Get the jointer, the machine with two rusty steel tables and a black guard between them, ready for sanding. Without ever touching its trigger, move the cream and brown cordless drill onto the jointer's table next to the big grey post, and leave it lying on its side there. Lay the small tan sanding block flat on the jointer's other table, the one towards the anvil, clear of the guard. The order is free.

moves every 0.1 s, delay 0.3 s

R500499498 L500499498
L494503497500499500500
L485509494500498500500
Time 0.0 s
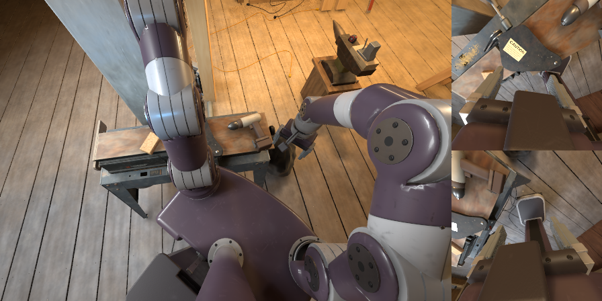C566 R559654318500600499580500440094e559546270 L466664369500600499581500441094e474548332

L474515491501497500500
L465521489501496500500
L460525487500496501500
L459525486500496501500
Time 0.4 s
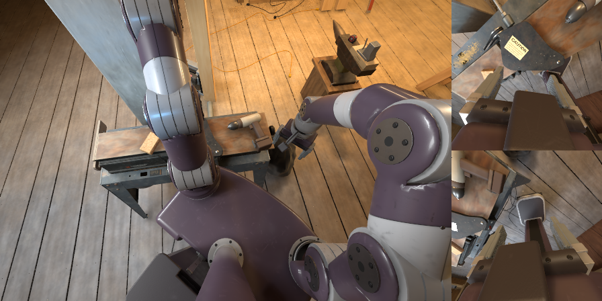C566 R559654318500600499580500440094e558546270 L460668367500600499582499443094e469551334

L459525485501495501500
L459525485501495501500
L458525486500495501500
L458526486500495501500
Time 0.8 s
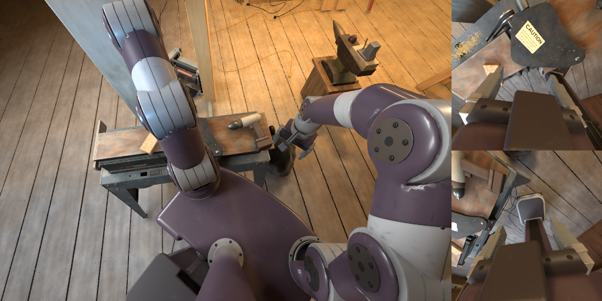C566 R559654317500600499580500440094e559546270 L443680362501600500586499449094e456559336

L459526486500495502500
L459525486500495502500
L459525486501496501500
L460524487501496501500
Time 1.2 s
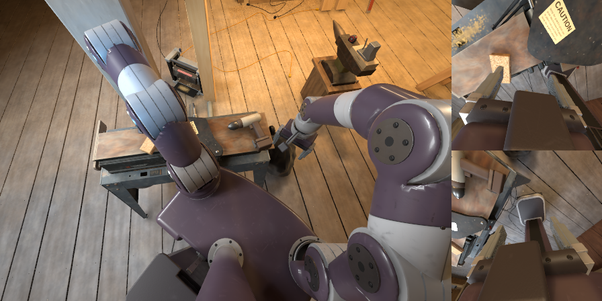C566 R559654317500600499580500440094e559546270 L424692356501600500590499456094e441570336

L465521488500496501500
L473516491500497501500
L484510494500498501500
L493503497
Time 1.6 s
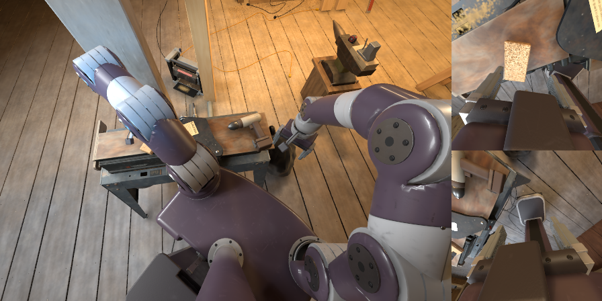C566 R559654317500600499580500440094e559546270 L408703351501600500592499461094e429582332

hold
L500499499
hold
hold
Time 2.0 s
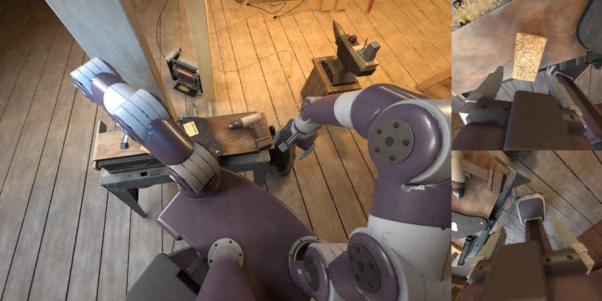C566 R559654317500600499580500440094e559546270 L403705350501600500593500463094e426585331

hold
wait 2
L502498499
hold
L501498499
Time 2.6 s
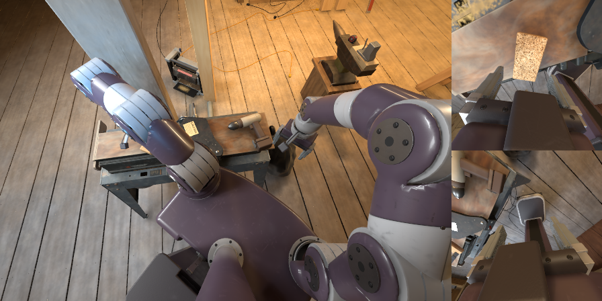C566 R559654317500600499580499440094e559546270 L403706350500600500593500463094e426585331

hold
hold
L503508505
L504517510
R501500500 L504521510
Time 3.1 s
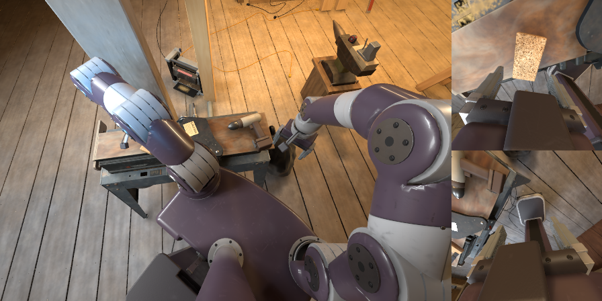C566 R559654317500600499580500440094e559546270 L403706350500600500593500463094e426585331

L503521508
L502519504
L501516500
L501510498
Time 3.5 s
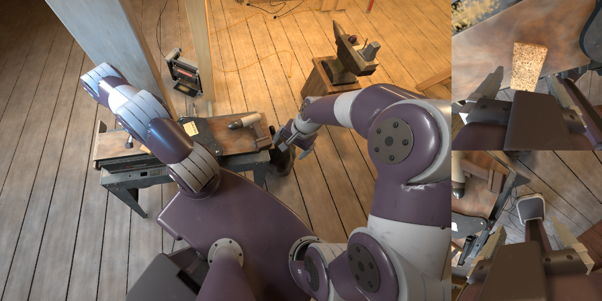C566 R560654317500600499580499440094e559546270 L405715354500600500593499463094e426593335

hold
hold
hold
L500499500500500501460
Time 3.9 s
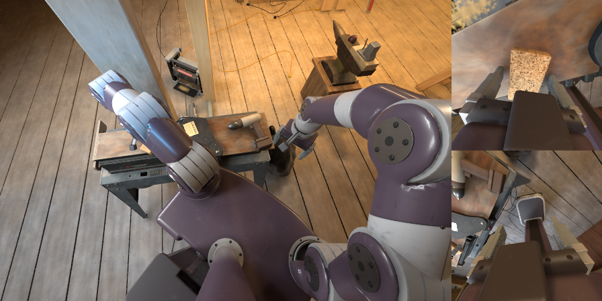C566 R560654317500600499580500440094e559546270 L405719354500600500593500463094e426598335

L500499500500500501460
L501499499500500500461
hold
hold
hold
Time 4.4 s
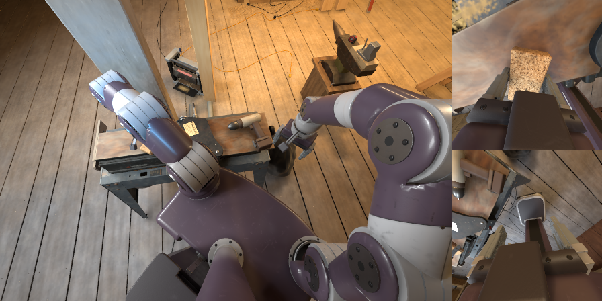C566 R560654317500600499580499440094e559546270 L405719354500600500593500463061e426598336

L500495499
L500488499
L501481499
L501477499
L500478500
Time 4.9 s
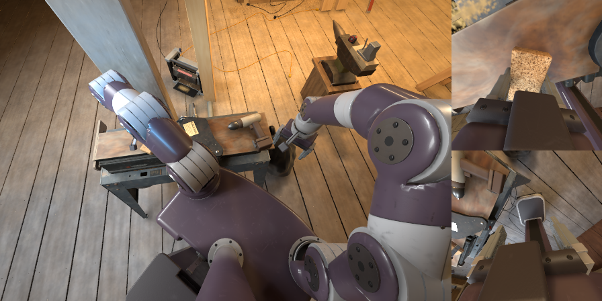C566 R560654317500600499580499440094e559546270 L405717354500600500593500463061e426596335

L500482499
L501488499
hold
hold
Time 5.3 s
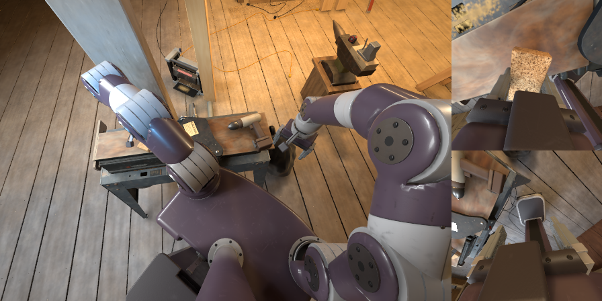C566 R560654318500600499580499440094e559546270 L405708354500600500593500463061e428588334

hold
hold
L512499500501498500500
L525499500501497500500
L538499500500495500500
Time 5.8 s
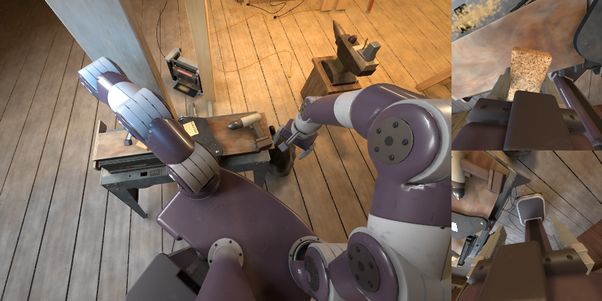C566 R560654317500600499580499440094e559546270 L405707354500600500593500463061e428587334

L548499500500494499500
L552499500500494499500
L551499500500493499500
L552499500500493499500
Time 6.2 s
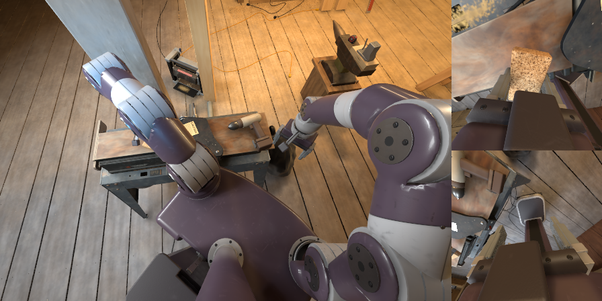C566 R560654317500600499580499440094e559546270 L417707355499600501595501469061e436584338

L552499501500493499500
Re500499500 L552499500500493499500e538498509
Re500499501 L551498501500493500500e543499503
Re500499501 L552498501499494499500e545500499
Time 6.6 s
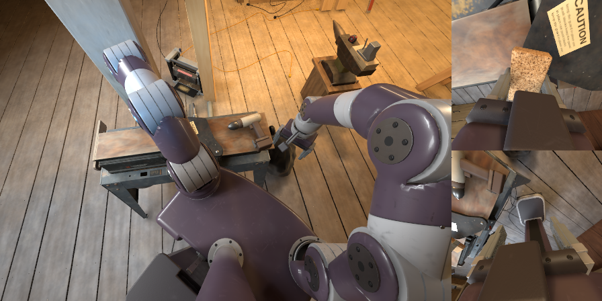C566 R559654318500600499580499440094e559546270 L443707355500600501598500480061e449581345

Re500499501 L551498502499494499500e545501495
Re500499501 L551498503500493499500e546501492
Re500499501 L551498503500493500500e545501489
Re500499501 L552498502500493500500e545502488
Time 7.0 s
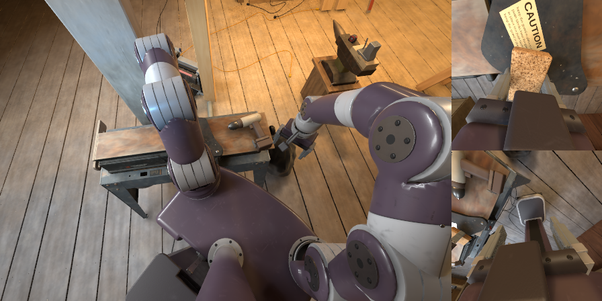C566 R559654317500600499580499440094e559545271 L462707355500600500599500489061e467580347

Re500499501 L552497502500493500500e544502488
Re500499501 L552497502500494500500e542502489
Re500499501 L552498501500494500500e540503490
L552499500500493499500
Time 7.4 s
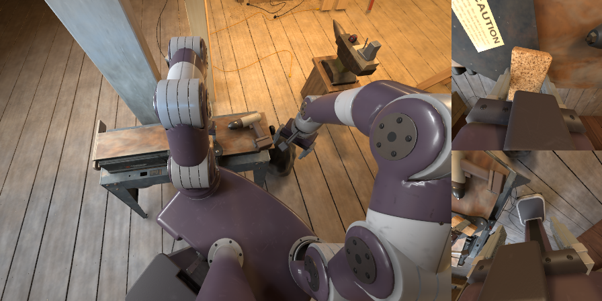C566 R559654318500600499580499440094e558544271 L487707356500600500600500501061e487580344

L550500500500493499500
L540502500500495499500
L528503499500496499500
L514502499
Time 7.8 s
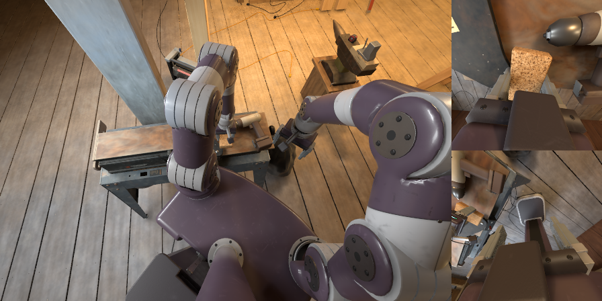C566 R559654318500600499580499440094e558544272 L506707356499600500599501510061e504582341

L504501499
hold
L500499500
hold
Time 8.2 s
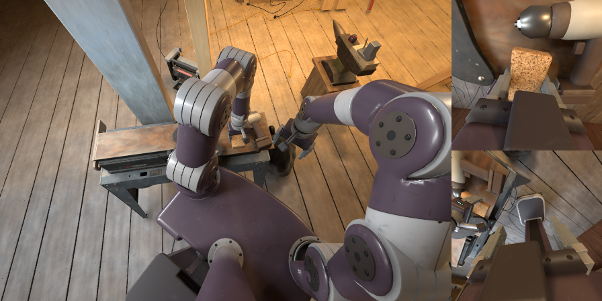C566 R559654318500600499580500440094e558544271 L516708356499600500599501515061e508584340

hold
L497506499
L493513499
L494517499
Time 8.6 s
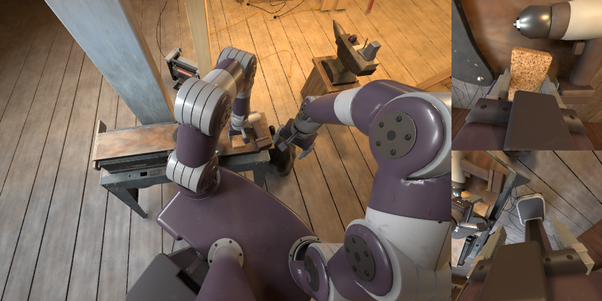C566 R559654318500600499580500440094e558544271 L516708357500600500599500515061e509584340

L497518499
L499516499
L500511499
L500505499
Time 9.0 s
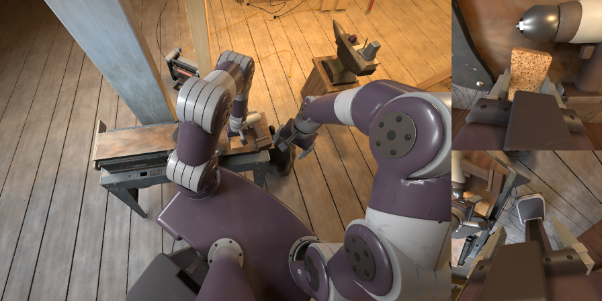C566 R559654318500600499580500440094e558544271 L514716357500600500599500515061e508591342

L500501499500500500515
hold
L500501499
hold
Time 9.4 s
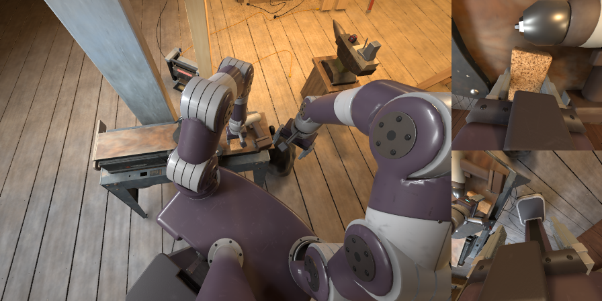C566 R559654318500600499580500440094e558544272 L514719357499600500599501515073e508594343

hold
hold
hold
hold
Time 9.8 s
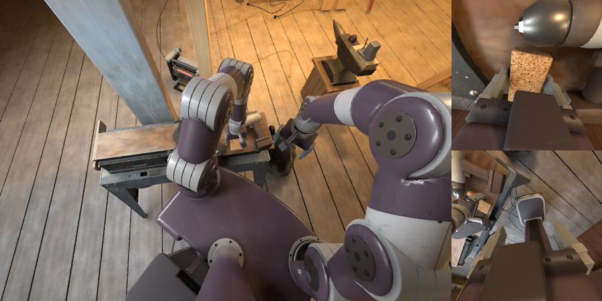C566 R559654318500600499580500440094e558544271 L514719357500600500599500515076e508594343

L500499498
hold
hold
hold
L500489499
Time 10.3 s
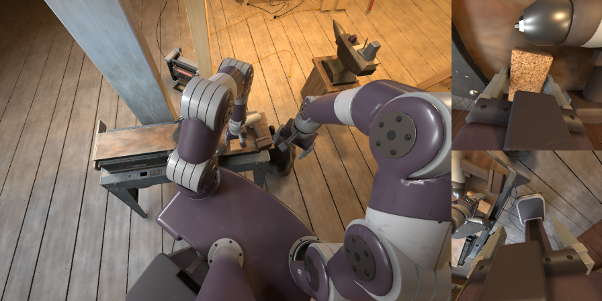C566 R559654318500600499580500440094e558544271 L514719357500600500599500515076e508594343

L500478499
L500467499500499500500
L503460500500498500506
L518466503500495500500
L534478507500493500509
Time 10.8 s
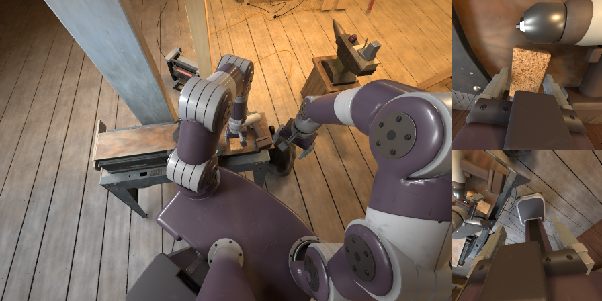C566 R559654317500600499580499440094e558544271 L514711357500600500599500515076e507586341

L543489510500492500500
L546497511499491500505
L546500510499491500500
L543501509500492499500
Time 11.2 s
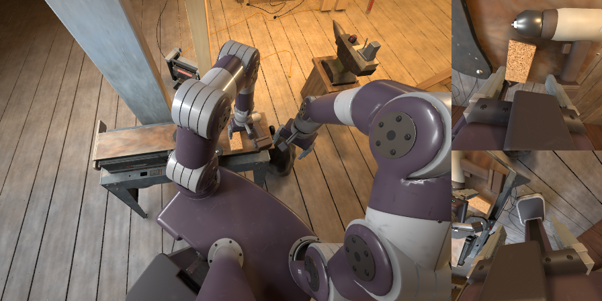C566 R559654318500600499580499440094e559544272 L524701360500600501597500523087e513579337

L535501507501494499500
L525500505501496499500
L514500503500498499500
L505500500500499499500
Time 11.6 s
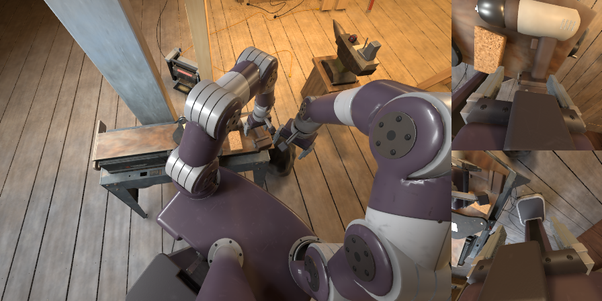C566 R559654317500600499580500440094e558544271 L542701364499600500593501536092e523584336

hold
hold
L497506505500501500487
L495513511500501500480
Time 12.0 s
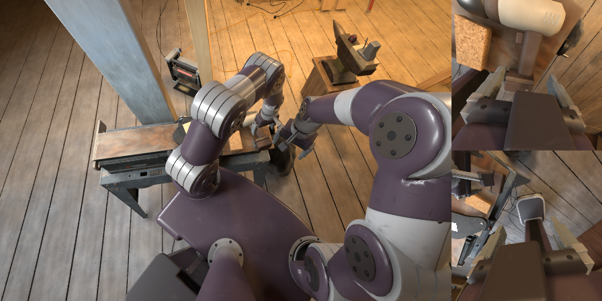C566 R559654317500600499580500440094e558544271 L548701365499600500592500538092e524585336

L495517513
L496518510
L498516505
L499514501
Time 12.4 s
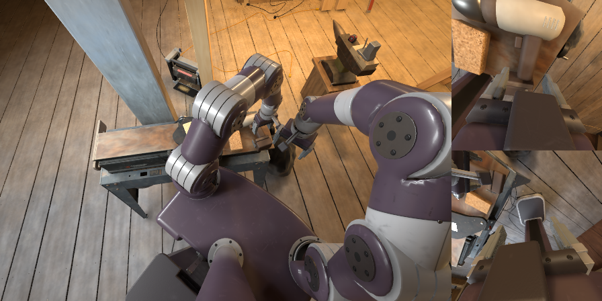C566 R559654318500600499580500440094e558544272 L546705369499600500593501538072e524591340

L500514499
L500514498
L500514498
L500513499
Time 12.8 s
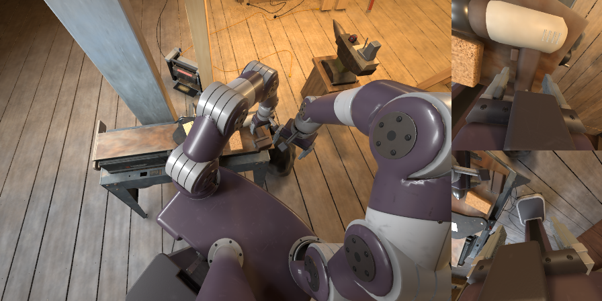C566 R559654317500600499580500440094e558544271 L546713371499600500593501538072e524597341

L500507500
L499502499
hold
L500499499500501500500
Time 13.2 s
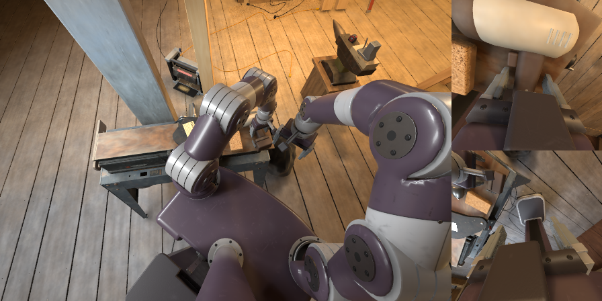C566 R559654317500600499580500440094e558544271 L546719371499600500593501538072e525602342

hold
L500499499
L500499499500500500460
L500499499500500500460
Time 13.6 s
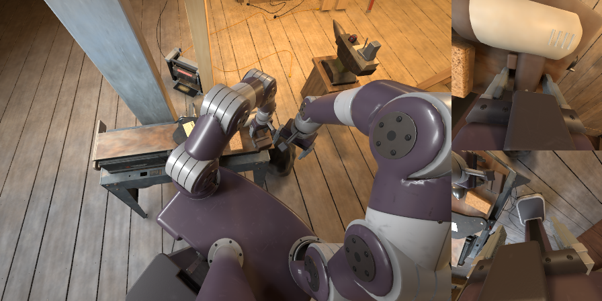C566 R559654317500600499580500440094e558544271 L546720371500600500593501537072e525603342

L500499499501500500461
L500499499
L500498499
L500492499
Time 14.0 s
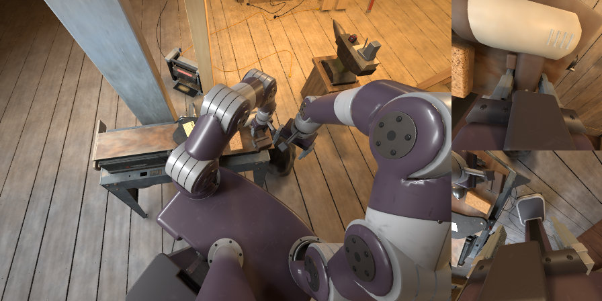C566 R559654317500600499580500440094e558544271 L546720371499600500593501537046e525603342

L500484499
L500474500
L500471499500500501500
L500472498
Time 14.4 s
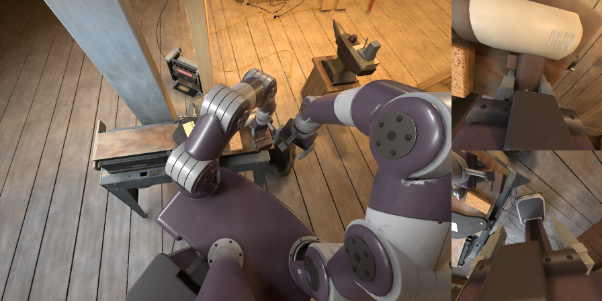C566 R559654317500600499580499440094e558544271 L545719370500600500593500537046e524600341

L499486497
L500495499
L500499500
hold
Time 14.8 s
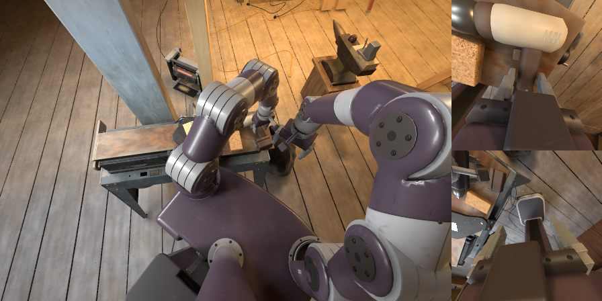C566 R559654318500600499580500440094e558544272 L546708371500600501593500537048e523592341

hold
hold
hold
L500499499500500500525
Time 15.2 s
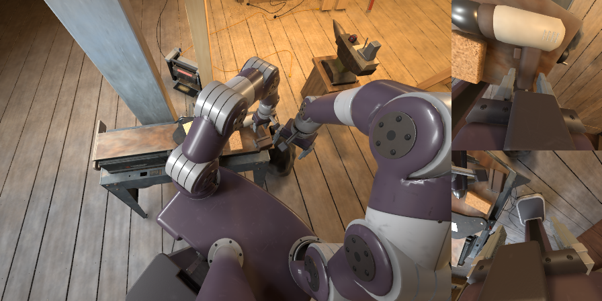C566 R559654317500600499580500440094e558544271 L546708371500600500593500537047e523592340

hold
hold
hold
hold
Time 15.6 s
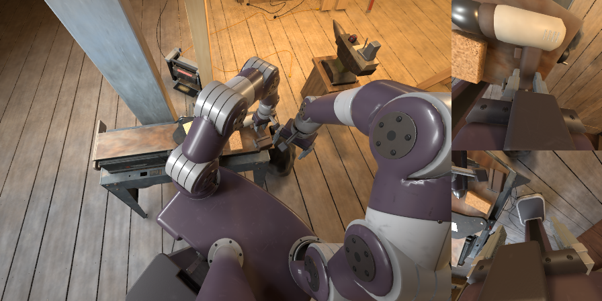C566 R559654317500600499580500440094e558544271 L546708371500600500593500537052e523592340

hold
L501506498
L502513498
L501517499
L500517499
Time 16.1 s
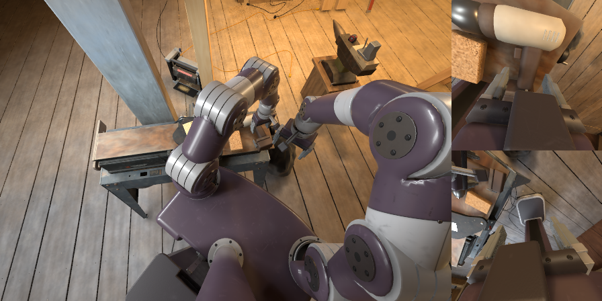C566 R559654318500600499580500440094e558544271 L546709371500600500593500537072e524593340

L500517499
L500515499
L500509499
hold
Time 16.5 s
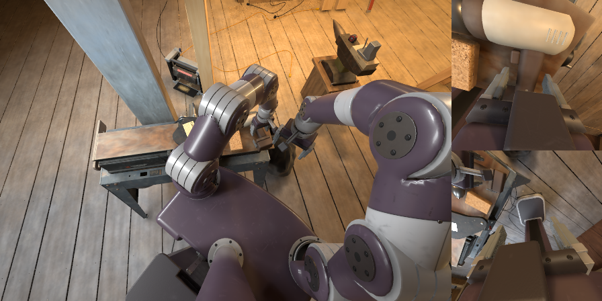C566 R559654317500600499580500440094e558544271 L546718371499600500593501537072e525600341

L500499499
hold
hold
L500499499500500500460
L500499499500500500460
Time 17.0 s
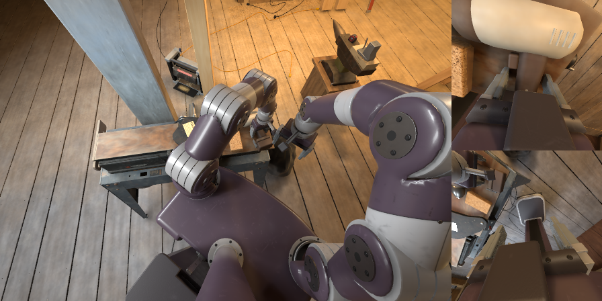C566 R559654317500600499580500440094e558544271 L546719371500600500593500537072e525602342

L500499499500500500461
hold
hold
hold
L500495499
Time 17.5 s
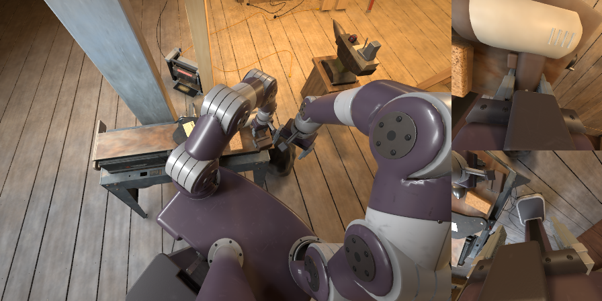C566 R559654317500600499580500440094e558544271 L546719371500600500593500537046e525602342

L500489499
L500479499
L500471500
L500468499
L500474499
L500483499
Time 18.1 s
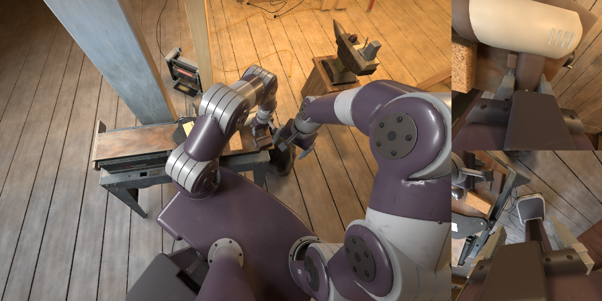C566 R559654317500600499580499440094e558544270 L546712370501600500593499537046e524596340

hold
hold
hold
L500494499501500502500
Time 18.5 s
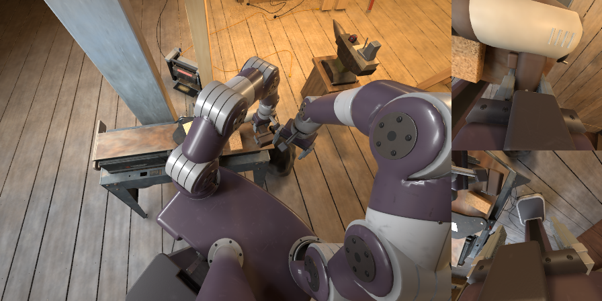C566 R559654317500600499580499440094e558544271 L546708370501600499593500537046e523591340

hold
L500495498
hold
hold
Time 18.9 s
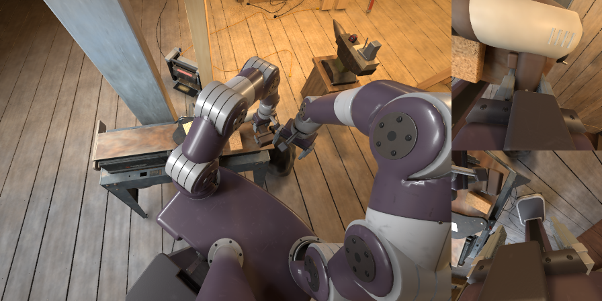C566 R559654317500600499580499440094e558544271 L546707370500600500593500537046e524591340

L488491499501498501500
L474486498501496501500
L460484496500493502500
L451486496500491502500
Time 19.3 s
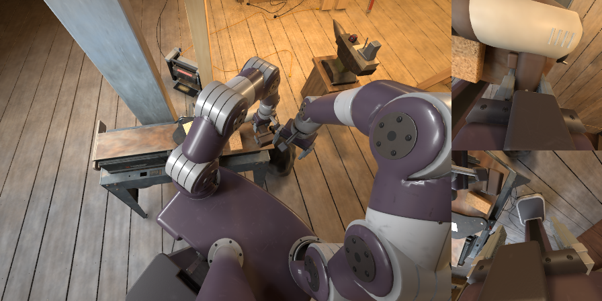C566 R559654317500600499580500440094e557544271 L542706370500600500592500539046e522590339

L448490496500491502500
L447494496500491502500
L446495496500490502500
L446495495500490502500
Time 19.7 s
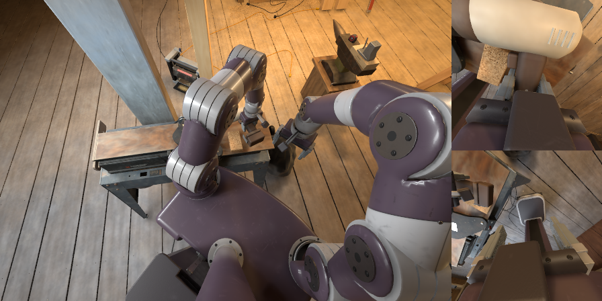C566 R559654317500600499580500440094e558544271 L525703369500600500587500549046e511583342

L446495495500490502500
L446496495500490502500
L447496495499491502500
L447495496499491502500
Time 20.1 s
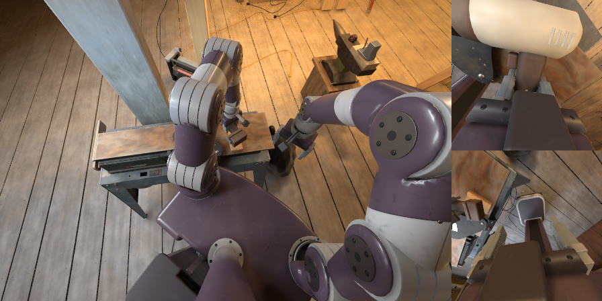C566 R559654317500600499580500440094e558544271 L501703368500600501579499561046e496580344

Re500500501 L447495496500490502500e462501497
L446495495500490502500e461503495
L446495495500490502500e462503496
L446494496500490502500e462503496
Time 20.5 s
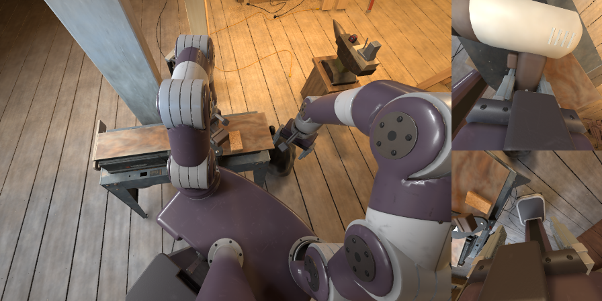C566 R559654317500600499580500440094e559544271 L476703367500600500568500573046e480579344

L446495496500490502500e464503495
L446495496500490502500e465504493
Re500500500 L447495495499491502500e467507491
L446494495500491503500
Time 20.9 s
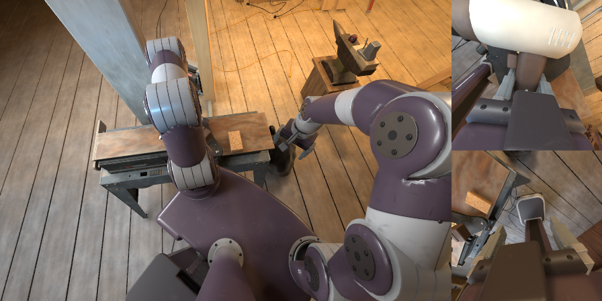C566 R559654317500600499580500440094e559544271 L455703366501600501558499581046e463580343

L446494495500490503500
L447494496500490502500
L446495496500491502500
L446495496500491502500
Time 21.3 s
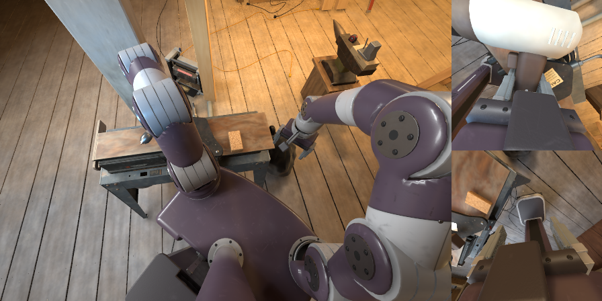C566 R560653317500600499580500440094e559544271 L432703365500600500546499589046e449582338

L446496496499490502500
L447498496499490503500
L453508496500491503500
L462517497500492503500
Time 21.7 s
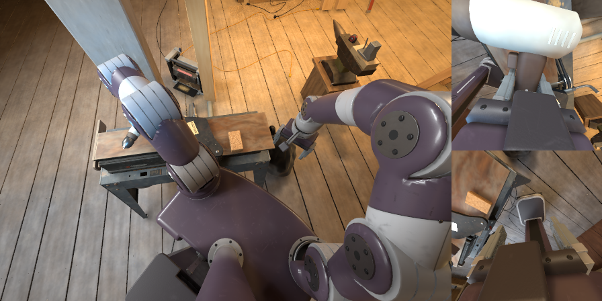C566 R560653317500600499580500440094e559544271 L409703364501600500532499595046e436588334

L479523497500494503500
L492524498500496503500
L500518499
L501511499
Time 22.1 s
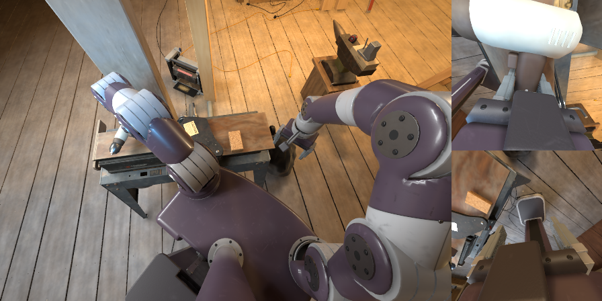C566 R560653317500600499580499440094e560544271 L393712363500600500521499598046e428601333

L501503499
L501502498499500500520
hold
hold
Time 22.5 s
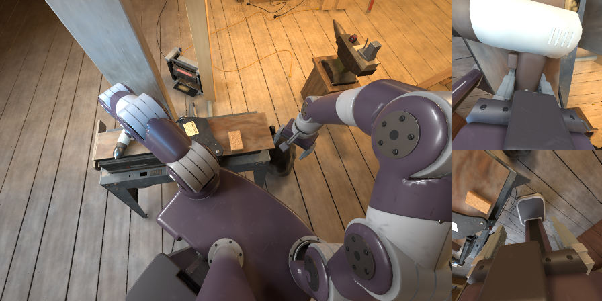C566 R560653317500600499580500440094e559544271 L393719363499600500519500598046e427608334

L501501499
hold
hold
hold
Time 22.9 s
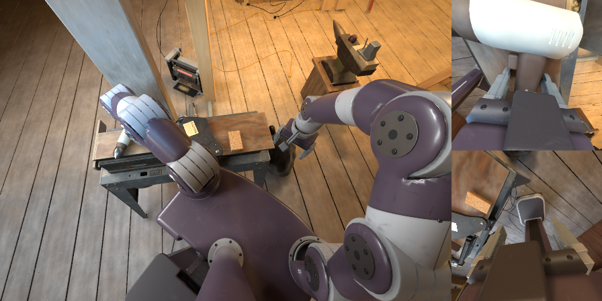C566 R560653318500600499580499440094e559544272 L392720363499600500519500598066e427609334

hold
L501488499
L501475499500500500503
L500462499
L502454497500500499510
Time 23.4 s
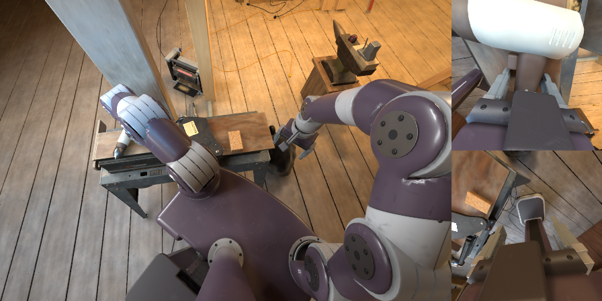C566 R560653317500600499580499440094e559544271 L393719363499600500519500598066e427607334

L510453491
L519456483500500500510
L525462478
L527468476499500499504
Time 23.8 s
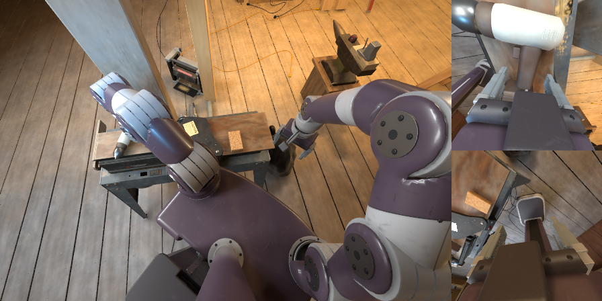C566 R560653317500600499580499440094e559544271 L394700362499600500519500598080e429590331

L523475480
L516483485
L508491492
L503497497
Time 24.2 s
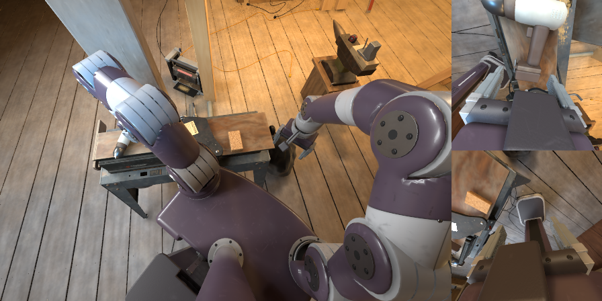C566 R559653318500600499580499440094e559544272 L403687354499600501520500598094e436573326

hold
hold
hold
hold
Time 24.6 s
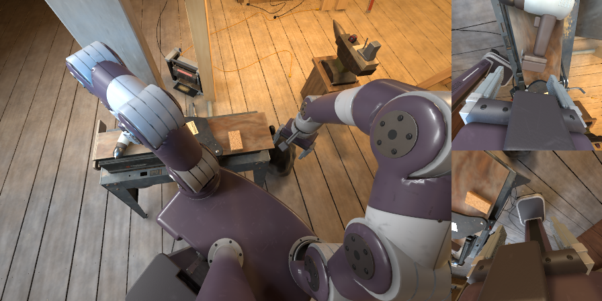C566 R559653318500600499580499440094e559544272 L406684351499600500519500598094e438571324

hold
L501499499
hold
hold
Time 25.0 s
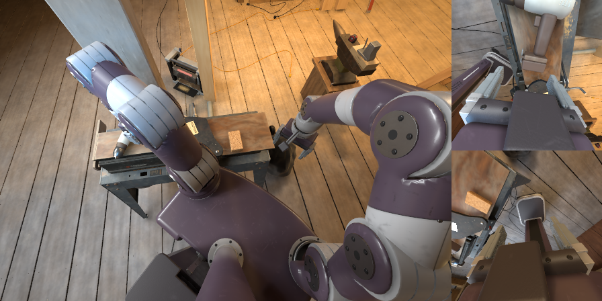C566 R559653318500600499580500440094e559544272 L406684351500600500519500598094e438571324

hold
hold
hold
hold
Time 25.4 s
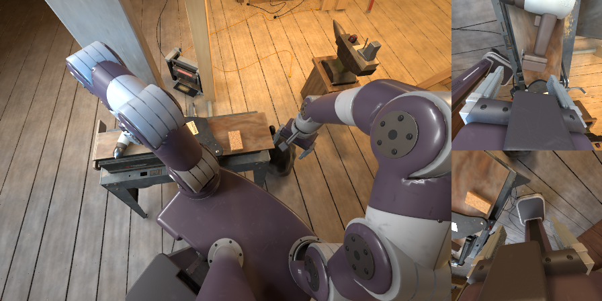C566 R559653318500600499580499440094e559544272 L407684351500600500519500598094e438571324

done
